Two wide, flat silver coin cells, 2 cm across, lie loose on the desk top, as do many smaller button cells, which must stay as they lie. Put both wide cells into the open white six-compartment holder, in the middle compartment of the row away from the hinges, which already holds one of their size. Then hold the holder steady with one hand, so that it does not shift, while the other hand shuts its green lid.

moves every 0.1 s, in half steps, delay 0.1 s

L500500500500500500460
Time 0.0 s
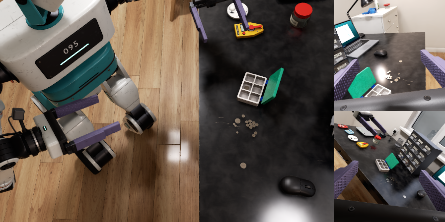C564 R443693348583526550556466425128e348740315 L527714422527520406404499472128e447740504

L501504496504502499460
L501510491509506495460
L503516484514512491500
L503520478519516489460
L503526473522518485460
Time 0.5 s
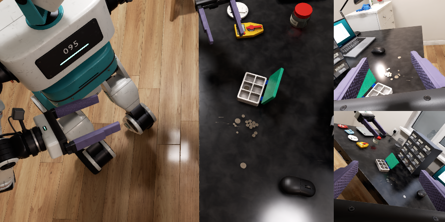C564 R443693348583526550556466425128e348740315 L528717419522526406403506478088e451738505

L502530471524518485460
L504530471526518484460
L504528471528520483500
L505528473526520484460
L505530473525520482475
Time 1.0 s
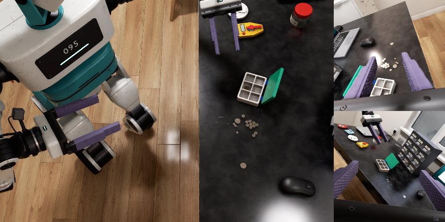C564 R443693348583526550556466425128e348740315 L528724411510546412403523501048e466730508

L505530473525520482500
L505528473526520484500
L507528474526520484500
L507528474526520484500
L506530475526520484500
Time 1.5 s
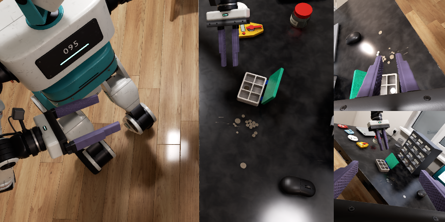C564 R443693348583526550556466425128e348740315 L530734402502567426411535530028e486715508

L506528475525520482500
L507526474525520482500
L507526474526520484500
L508528476526520484500
L508526476524520483500
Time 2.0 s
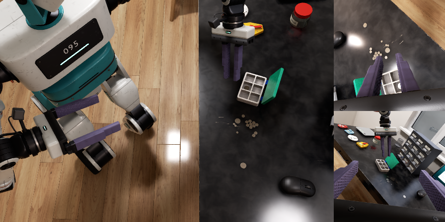C564 R443693348583526550556466425128e348740315 L532742395502584445426538555028e502688501

L508526476524520483500e541372436
L510526475526520484500e537390420
L509526473526520484500
L509526473524520483500
L508524476524520483500
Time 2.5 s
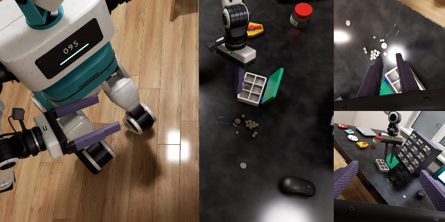C564 R443693348583526550556466425128e347740315 L535749389507594467444532577028e511660479

L508524476526520484500
L512524474526520484500
L510524475524520483500
L510524475524520483500
L512522474525520482500
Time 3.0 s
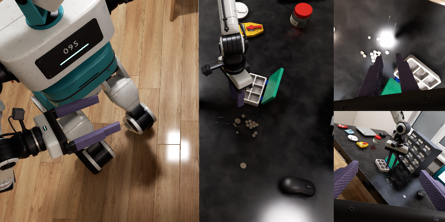C564 R443693348583526550556466425128e348740315 L538755383517598486463519591028e514652458

L512522474526520484500e496500414
L513522476524520485500e499516426
L510528479520516486500e502528442
L505540485515512488500e508538457
L504544492508508493500e507534474
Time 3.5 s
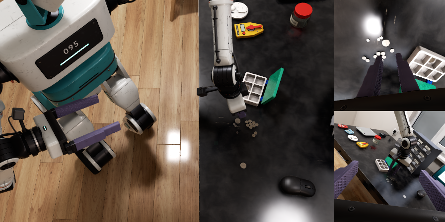C564 R443693348583526550556466425128e348740315 L541764376530595505482501598028e514657434

L504540499e506526487
L502526499e505518496
hold
hold
L498500501
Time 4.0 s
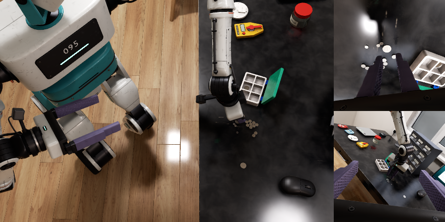C564 R443693348583526550556466425128e348740315 L541770376532595505483500599028e515661432

R500502500 L500500500
R500504500
R500508500e502510499 Le499504504
R500514500e503516497 Le498508507
R500518500e501520497 Le498510507
R500522500e499522498 L500498500e496510508
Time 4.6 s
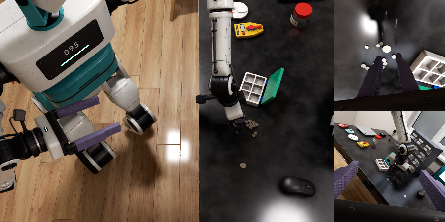C564 R443696348583526550556466425128e348743315 L541770375532595505483500599028e515663433

R500526500e500526500 Le497512510
R500530500e500530500 Le498516511
R500534500e500534500 Le496518512
R500536500e501536497 L500498500e496520512
R500538500e501538497 Le494520513
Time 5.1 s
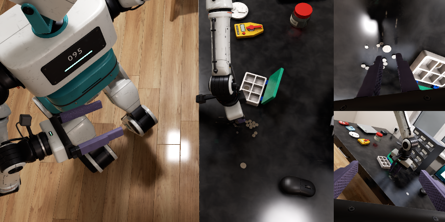C564 R443704348583526550556466425128e347752315 L541770376532595505483500599028e514667436

R500540500e500540500 Le493522511
R500542500e498542501 Le495522510
R500542500e499542503 Le495524510
R500544500e499542503 Le495524510
R500544500e499542503 Le493524509
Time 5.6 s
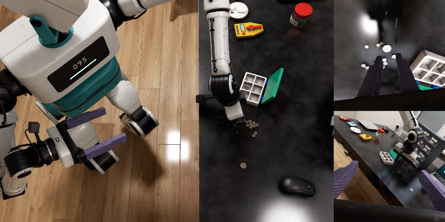C564 R443715348583526550556466425128e347761316 L541769375532595505483500599028e513672439

R500542500e498542501 Le493524509
R500542500e498540501 Le493526509
R500540500e500540500 Le495526508
R500538500e502538499 Le494526507
R500536500e501536497 Le494526507
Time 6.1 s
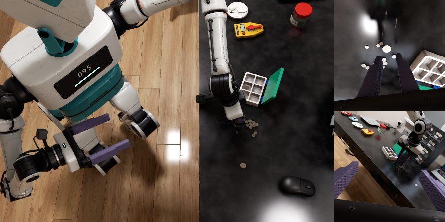C564 R443727348583526550556466425128e347773316 L541769376532595505483500599028e511679442

R500534500e502534495 L500502500e494526507
R500530500e504532494 Le493524505
R500524500e503526497 Le495520504
R500520500e502522499 Le496514501
R500518500e500518500 Le496512501
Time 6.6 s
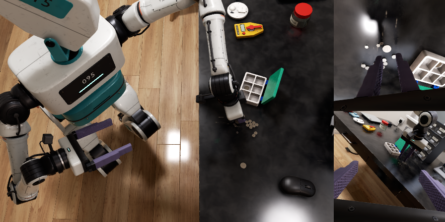C564 R443736348583526550556466425128e348783315 L541770375531595505483500599028e509686444

R500514500e498514501
R500508500e498508501
Re498504501
hold
R500502500
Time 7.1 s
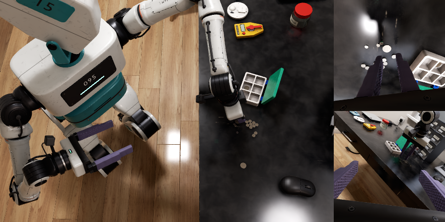C564 R443738348583526550556466425128e348785315 L541770376532595505483500599028e509688444

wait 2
L499512496501500497500
L500524494501498496500e507514489
L501528496501498496500e512522491
R500500500 L501524497e511520496
L499520498
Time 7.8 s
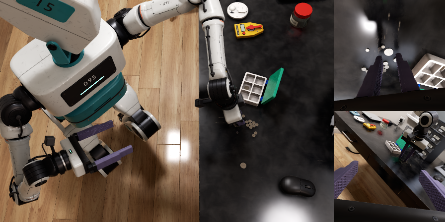C564 R443738348583526550556466425128e348785315 L541774375534594506482500598028e511691442

L500516500
L500510500
hold
hold
L500502500500500500487
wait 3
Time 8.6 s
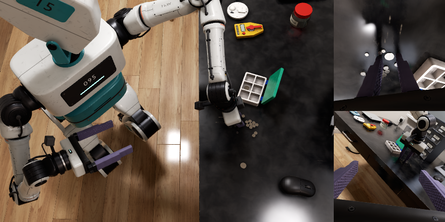C564 R443738348583526550556466425128e347785315 L541777374534594506482500598028e511692442

hold
hold
L500492500
L500472500
L501448502500502500500
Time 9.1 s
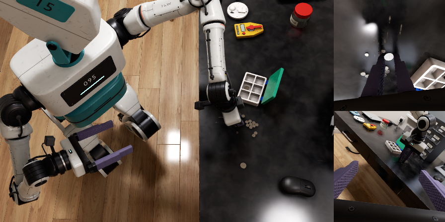C564 R443738348583526550556466425128e347785315 L541776375534594506482500598019e510691442

L503430509500506500500
L511438524500516500500
L517466541501526502500
L519492553501534504500
L521500556501536504500
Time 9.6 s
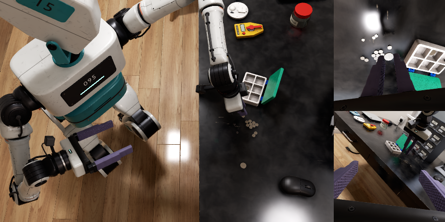C564 R443738348583526550556466425128e347785315 L543762380534594502494500600019e509688452

L520500554501534502500
L520500554503534501500
L520502554503536501500
L520502554501534504500e498548569
L517502551501532504500
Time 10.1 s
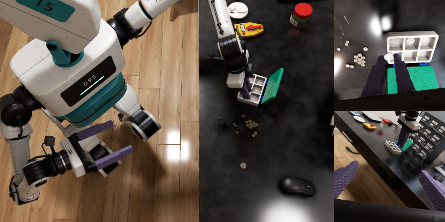C564 R443738348583526550556466425128e348785315 L549762396530595490532500595019e510700478

L514502544503528501500
L510510533502520499500
L508526521500512500500
L503536509501506502500
L501534502
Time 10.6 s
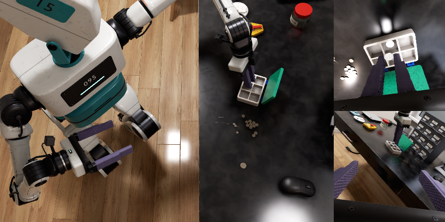C564 R443738348583526550556466425128e348785315 L552766405526595485550500586019e509708486

L500524500
L500512500
hold
hold
L500500500500500500510
L500500500500500500509
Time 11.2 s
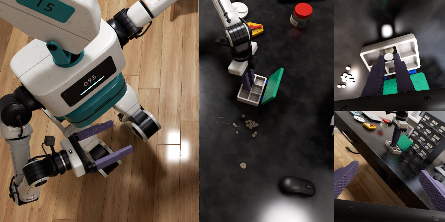C564 R443738348583526550556466425128e348785315 L552771406526596485551500586019e509709486

hold
hold
L500496500
L500478500
L500458494499502498500
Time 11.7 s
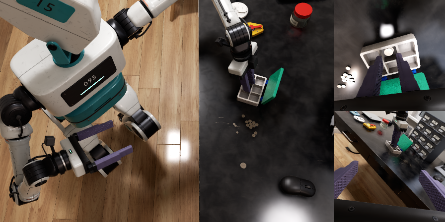C564 R443738348583526550556466425128e348785315 L552770406526596485551500586028e509709486

L495452468499510498500
L491460440497518497500
L489480410494526496500
L487494394492530495500e515474437
L482502387492532495500e516482432
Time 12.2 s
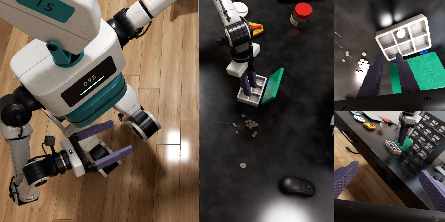C564 R443738348583526550556466425128e348785315 L550761390525594478564501577028e511699475

L482504387492534495500
L484504387492534495500
L482502385492534495500
L482502385492534495500
L482502387492534495500
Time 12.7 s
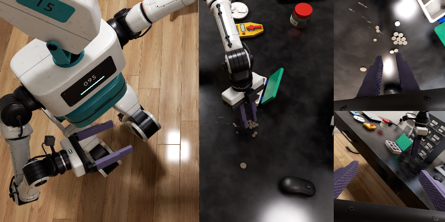C564 R443738348583526550556466425128e348785315 L546761362521592466583502556028e513696458

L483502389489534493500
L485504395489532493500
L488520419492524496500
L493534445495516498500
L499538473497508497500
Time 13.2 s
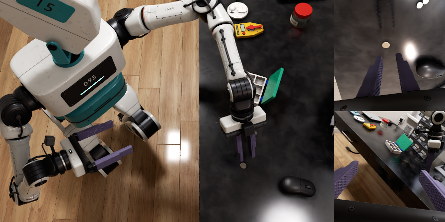C564 R443738348583526550556466425128e348785315 L541765333513588455596501529028e514701435

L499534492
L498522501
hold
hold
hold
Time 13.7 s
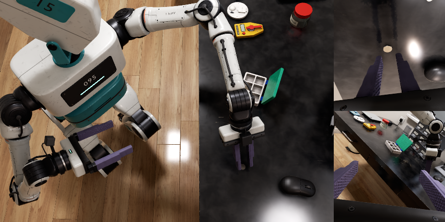C564 R443738348583526550556466425128e348785315 L540770331513588453596500526028e514702434

hold
hold
L490500484494504500500
L480502469487508498500
L472506459482510496500
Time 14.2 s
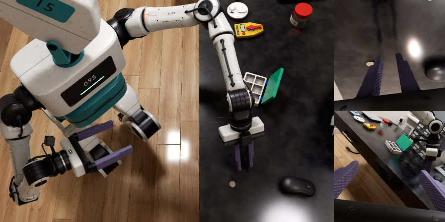C564 R443738348583526550556466425128e348785315 L539770328512586450597500524028e515703434

L468506454479512495500
L472510459482510496500
L481516471487506498500e500504494
L491520486493504498500e498498494
L496520495e499498496
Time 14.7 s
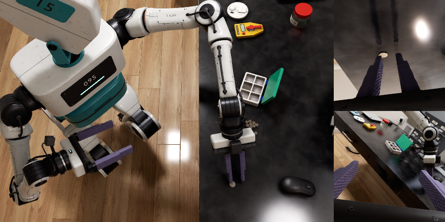C564 R443738348583526550556466425128e348785315 L532774318510577437599500516028e515705433

L500514500
L500506500
hold
hold
L499494498498500501500
L496486495496500499500
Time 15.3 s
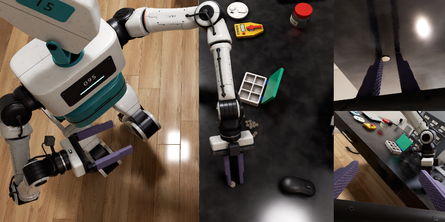C564 R443738348583526550556466425128e347785315 L532776318510576436599500516028e515705433

L494486489493502498500
L491494488491502499500
L489502487491502499500
L490504491493502498500
L495510493
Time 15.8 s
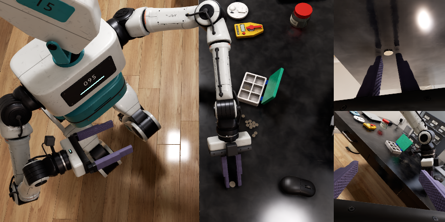C564 R443738348583526550556466425128e347785315 L530774315510572431599500514028e515705433

L499514498498500501500
hold
hold
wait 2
L500504500500500500487
hold
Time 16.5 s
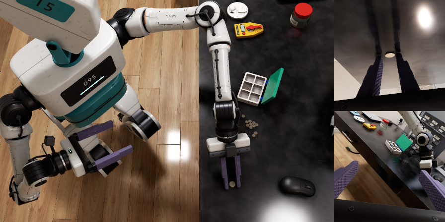C564 R443738348583526550556466425128e347785315 L530776315510571430599500514028e515705433

hold
hold
hold
hold
L500492500
L500474500
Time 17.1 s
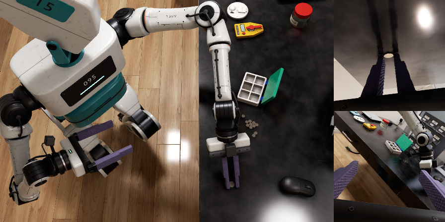C564 R443738348583526550556466425128e347785315 L530776315510571430599500514019e515705433

L501448504
L504430511500496500500
L511438536503490501500
L520466572505482502500
L524488595506478504500
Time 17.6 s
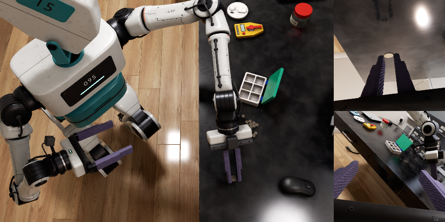C564 R443738348583526550556466425128e347785315 L531762321514572432598500520019e514697442

L526498601508476504500
L527502603508474504500
L527502603508474504500
L527502603508474504500
L525502604508474504500
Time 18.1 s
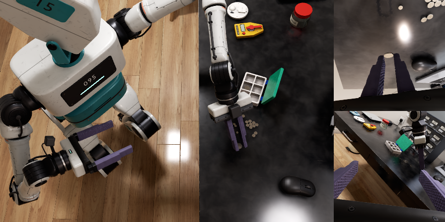C564 R443738348583526550556466425128e347785315 L539761349526576440591502542019e511694464

L525502604508474504500
L528502605508474505500
L528502605508474505500
L526502606508474504500
L526502606508472504500
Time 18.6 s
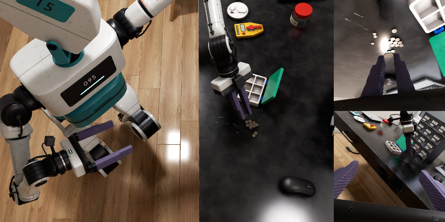C564 R443738348583526550556466425128e347785315 L545761378536580452578502563019e507702486

L527502603508474504500
L524502595508476504500
L519506582508478504500
L516514560507484502500
L509528535504492501500
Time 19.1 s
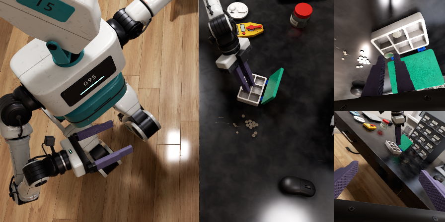C564 R443738348583526550556466425128e347785315 L551762402542583465562501578019e504720498

L504534516502496499500
L502534506
L503524501
L500512500
hold
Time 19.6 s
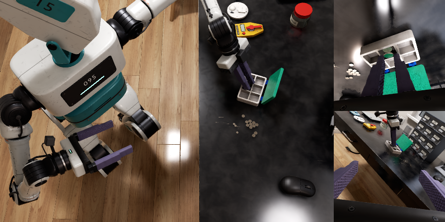C564 R443738348583526550556466425128e347785315 L552770406544584467560500580019e503726500

L500500500
hold
L500500500500500500510
L500500500500500500509
hold
hold
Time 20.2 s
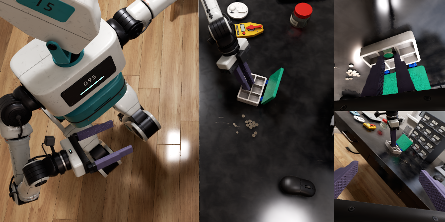C564 R443738348583526550556466425128e347785315 L552770406543584467560500580029e503726500

hold
hold
L502494499501498502500
L503482497503496503500
L506482493505492507500e508440480
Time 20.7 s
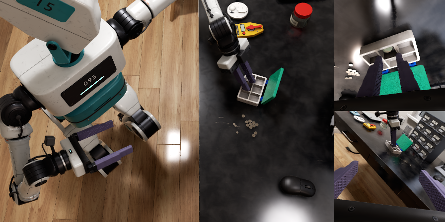C564 R443738348583526550556466425128e347785315 L552768405543585469559500581028e504721498

L512492487506486511500
L515502482507480514500
L516502479508478516500
L514502480508478516500
L513504483507482514500
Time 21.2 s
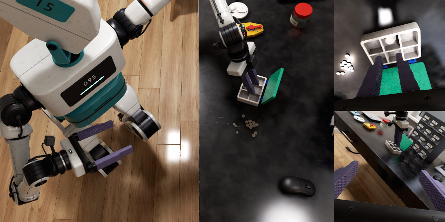C564 R443738348583526550556466425128e347785315 L556768401536592483543500590028e507700483

L510510488506488511500
L506520493502492506500
L501528497
L500528500500500500500
L500520500
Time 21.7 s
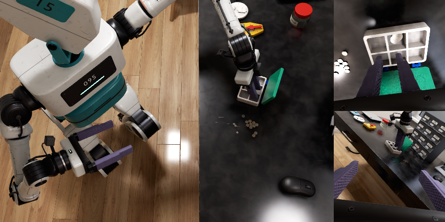C564 R443738348583526550556466425128e347785315 L557773399531594488537500593028e509697476

L500510500
hold
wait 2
L500498500500500500472
hold
hold
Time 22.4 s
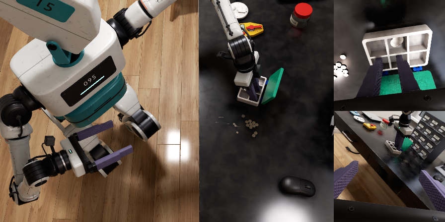C564 R443738348583526550556466425128e347785315 L557775399532594488537500593028e509697476

hold
hold
hold
L489500500500502500500
L470500498500508500500
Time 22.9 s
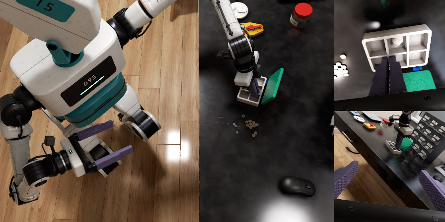C564 R443738348583526550556466425128e347785315 L557774399532594487538500593004e509697477

L445500495500514500500
L423500488500518500500
L409500478500522500500
L401500468500526500500
L405500460500526500500
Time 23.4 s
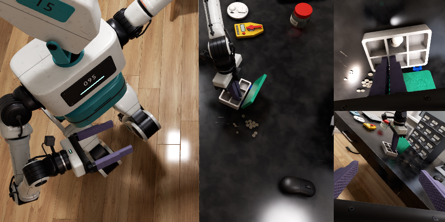C564 R443738348583526550556466425128e347785315 L538774395530594482552500585004e508697480

L418502457501522502500
L439502461501518502500
L459502468498514501500
L474502482498508501500
hold
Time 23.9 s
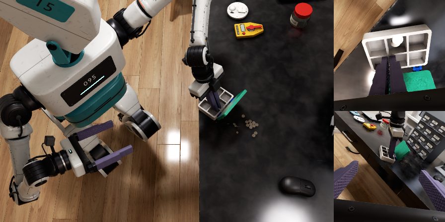C564 R443738348583526550556466425128e347785315 L520774385526594478566500575004e507690472

L499502498
hold
hold
R500500500500500500466 L500502500500500500529
hold
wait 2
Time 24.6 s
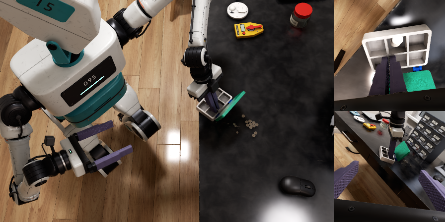C564 R443738348583526550556466425116e347785315 L520774385526594477567500575006e507690472

L502500499
hold
R510504503499500503500 L502488499
R527512509498498507500 L500466500e497500510
R549520516497498514500 L503450501501504497500
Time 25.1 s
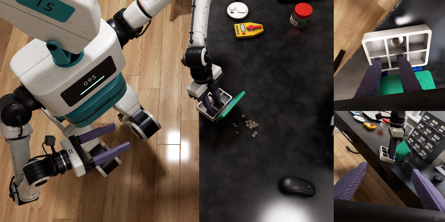C564 R444739349582527550557466425094e350784314 L520773385526594478567500575033e507690473

R566526523497498520500 L505444502505512496500
R579532524496496523500 L507450502508522493500
R587538528494496525500e601466486 L508470504509530490500
R592540530493496528500e607464495 L510482503509534490500
R592538530493496528500e603460503 L510486503511534490500
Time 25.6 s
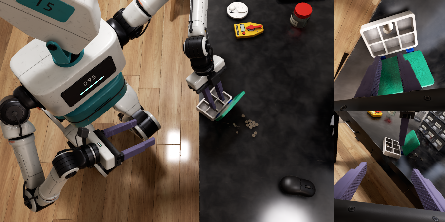C564 R462747355574543552565475428094e368777309 L521761385527594478577493563033e505688475

R591538528493498528500e600456510 L510484503510534488500
R592538530493498526500e596454518 L510484503510534488500
R588538532494496525500e591456527 L510484503510532488500
R581538530496496523500 L509484501510532488500
R569538530495498517500 L510484503510534488500
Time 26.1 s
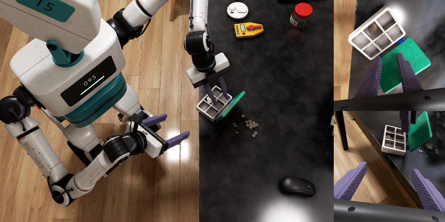C564 R489758364555565552574491433094e400762314 L524756386531593478592477531033e504689476

R553538529495500510500 L510486503510534488500
R543540529498502505500 L510486503511534490500
R537542531 L510484503511534490500
R528538530500500500500 L510484503510534488500
R522530524 L510484503510534488500
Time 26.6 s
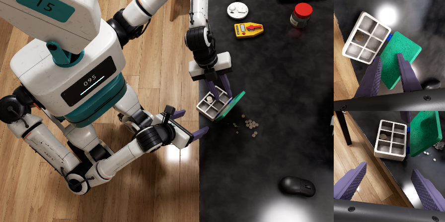C564 R502768372550571550575495434094e407761321 L526753387533592477594466500033e504689477

R514520516 L507484502510534488500
L507484502509532488500
L509484501511532490500
L510484503511534490500
L510486503510534488500
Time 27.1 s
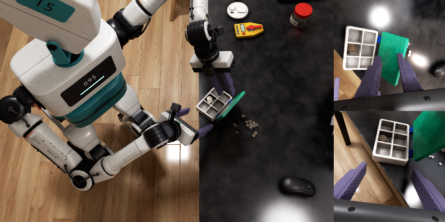C564 R505773376550571550575494434094e409762323 L529748388535590475583457463033e504690480

L510486503510532488500
L517490489507528491500
L537498472504518494500
L543506465503508497500e513494465
L533508469
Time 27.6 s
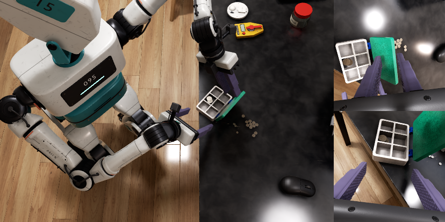C564 R505773376550571550575494434094e409762323 L534745385536589472568454442033e504690479

L523506481
hold
hold
hold
R507508508 L496512501
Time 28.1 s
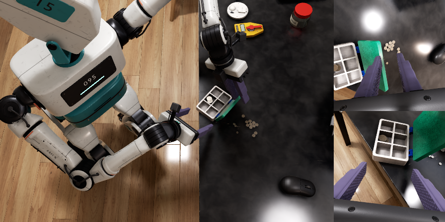C564 R505773376550571550575494434094e408762323 L539747381536589473567454441033e506689474

R514516516 L493524505
R515516518500502500500 L494530507
R514510514 L492532507
R510506511 L494528507
R510504511e507506514 L496522506
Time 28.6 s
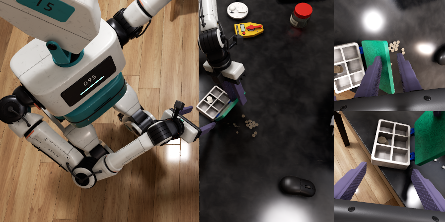C564 R508776379550571550574495433094e410763326 L538753382537589472567454441033e507691475

Re506506511 L497512503
hold
R500498500
hold
R500500500500500500481
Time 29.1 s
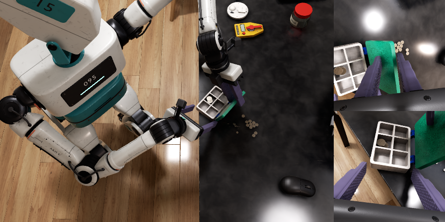C564 R509776380550571550574495433094e411763327 L537756383537589473567454441033e507693476

hold
hold
hold
hold
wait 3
L487492511
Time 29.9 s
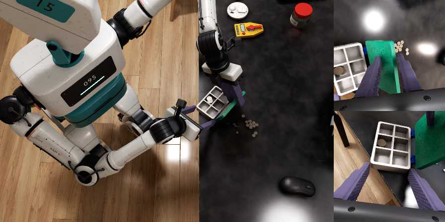C564 R509776380550571550574495433080e411763327 L537756383537589473567454441033e507693476

L472486523
L465488532
L462494535
L462504535
L463512533
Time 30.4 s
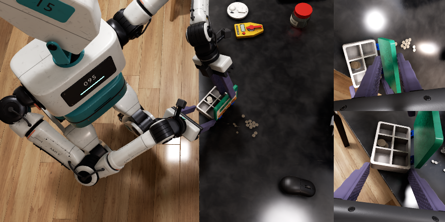C564 R509776380550571550574495433080e411763327 L528753390537589472567454442033e505695483

L466522529
L471530525
L478534521
L481536518
L484534514
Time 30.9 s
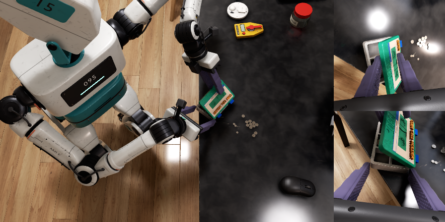C564 R509776380550571550574495433080e411763327 L520761397537589472567454441033e505702490

L487530511
L492526507
L496522506
L497516503
L496512501
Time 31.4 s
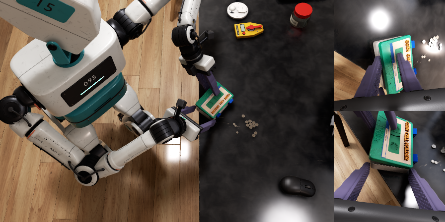C564 R509776380550571550574495433080e411763327 L518768400537589472567454441033e505708492

L498508501
hold
L500504500
L500504500
L500504500
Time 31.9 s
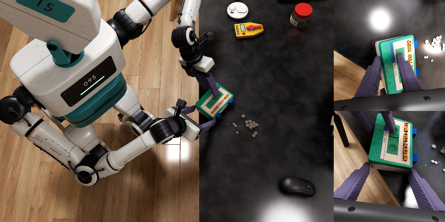C564 R509776380550571550574495433080e411763327 L517770400536589472567454441033e505708492

L500504500
L500504500
hold
L500506500
hold
hold
L500508500
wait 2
L498510501
L498512501
L497512503
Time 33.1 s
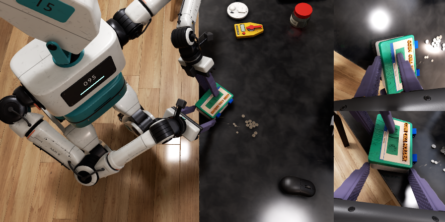C564 R509776380550571550574494433080e411763327 L517770400537589472567454442032e505709493

L497508503
L493496509
L488488513
L489466510e498506505
L494450507
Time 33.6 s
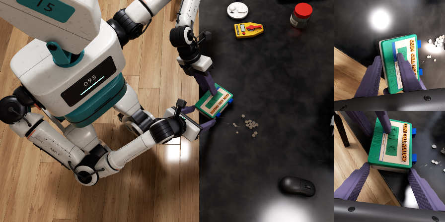C564 R509776380550571550574495433080e411763327 L515769402537589472567454441033e505711494

L495448504
L494452502
L499472503
L500492500
hold
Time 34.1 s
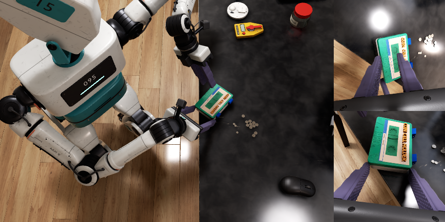C564 R509776380550571550574495433080e411763327 L514758403537589472567454441033e504708494

L500500500
R500500500500500500519 L500500500500500500540
L501502497497492503540
L502504495496484506540
L504504494492478507540
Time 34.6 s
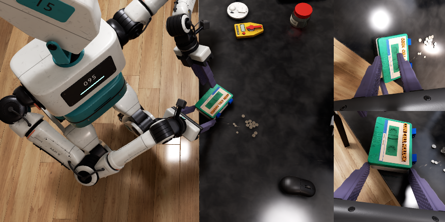C564 R509776380550571550574495433080e411763327 L514758402536589473571455446046e504706494

L504502494490472508540
L505504492489468510540
L505504490490468512540
L504504492489470510521
R497500499 L504504492489470510500
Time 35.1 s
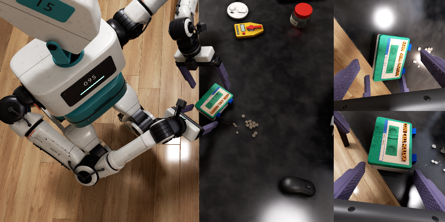C564 R509776380550571550574495433099e411763327 L515759400535590475586458471128e504703492

R487494488 L503504490489468510500
R475486471 L503504490489468510500
R465470457 L504504492489468510500
R459456453 L505506492489468510500
R458452456 L505504490489470510500e505496490
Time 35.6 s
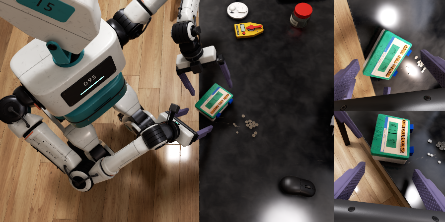C564 R502770372550571550574494433099e406762321 L517761398534591476594467507128e504699488

R462454461 L504504492489470510500e503498490
R472462470 L504504492490468512500
R482476479 L503504490489468510500
R491488488 L503504490491470510500
L505504492491470510500
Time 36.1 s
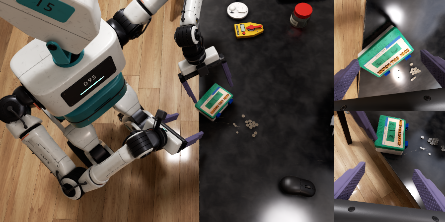C564 R495762365550571550574494433099e403759316 L517762395532592476591478535128e505698486

L505504492489468510500
L503504490489468510500
L503504490489470510500e506504493
L504504492489470510500
L504504492491474510500
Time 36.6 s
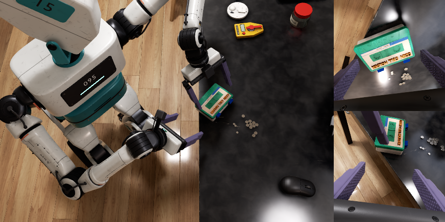C564 R495761364550571550574495433099e403759315 L519763393529593476578491562128e505696484

L502502493492478507500
L502502495494484507500
L503502497495488504500
hold
hold
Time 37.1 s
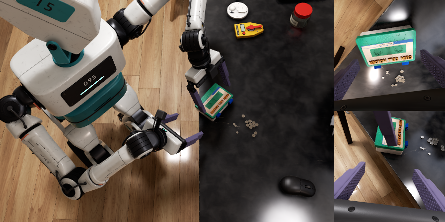C564 R495761365550571550574495433099e403759315 L519764391528593475566500575128e506696483

hold
L500514500
L499526498
L499532498
L500528500
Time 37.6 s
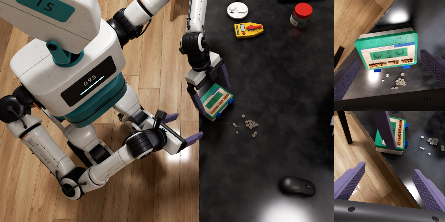C564 R495761365550571550574495433099e403759315 L519767391528593475566500575128e506697482

L500526500
L500522500
L500512500
hold
hold
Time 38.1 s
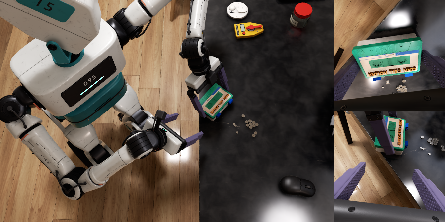C564 R495761365550571550574495433099e403759315 L519773391528593475566500575128e507698482

L500500500500500500489
hold
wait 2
L503500503500498500500
L516500513500494500500
L533500526500490500500
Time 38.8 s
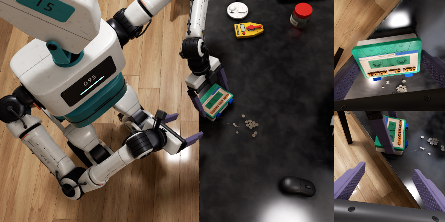C564 R495761364550571550574495433099e403759315 L520773392529593476565500576123e507699483

L554498538500484500500
L571498544500478500500
L586500543500476500500
L594500536502474499500e503518508
L590500525502476499500
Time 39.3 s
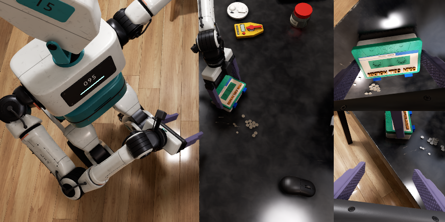C564 R495761365550571550574495433099e403759315 L538773402532593481551500586123e507706489

L578500514499480498500
L558500507499486498500
L539500501499490498500
L519500499
hold
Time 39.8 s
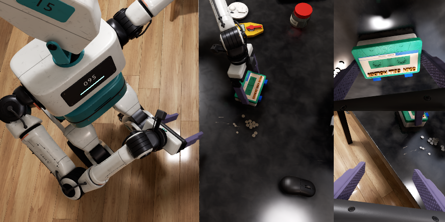C564 R495761365550571550574495433099e403759315 L555773405535593486537500593123e508704486

L500498500500500500500
hold
L500498500500500500510
hold
hold
L499500498
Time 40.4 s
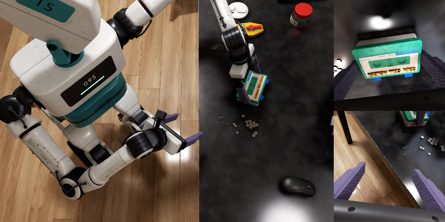C564 R495761365550571550574495433099e403759315 L555773405535593486537500593128e508704486

L499498498
L500480500
L498460501
L487440505
L476430511
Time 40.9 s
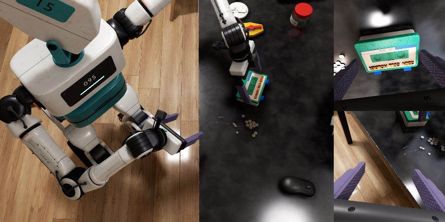C564 R495761365550571550574495433099e403759315 L554764406535593486537500593128e507702486

L459434517
L450446520
L456460518
L467472514
L482488509
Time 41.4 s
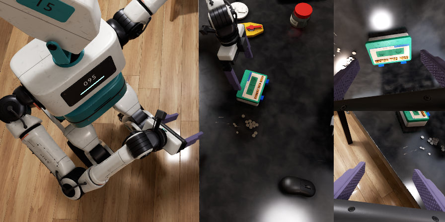C564 R495761365550571550574495433099e403759315 L543751410535593486537500593128e503702492

hold
hold
L500500500
hold
hold
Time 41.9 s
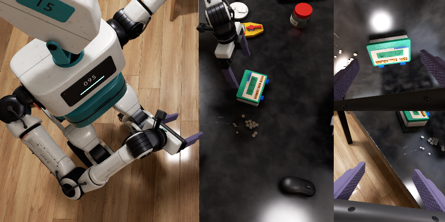C564 R495761365550571550574495433099e403759315 L542750411535593486537500593128e503702492

hold
hold
hold
hold
hold
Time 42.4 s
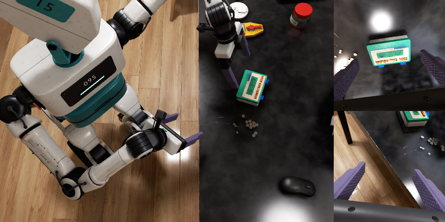C564 R495761365550571550574495433099e403759315 L542750410535593486537500593128e503702492

done
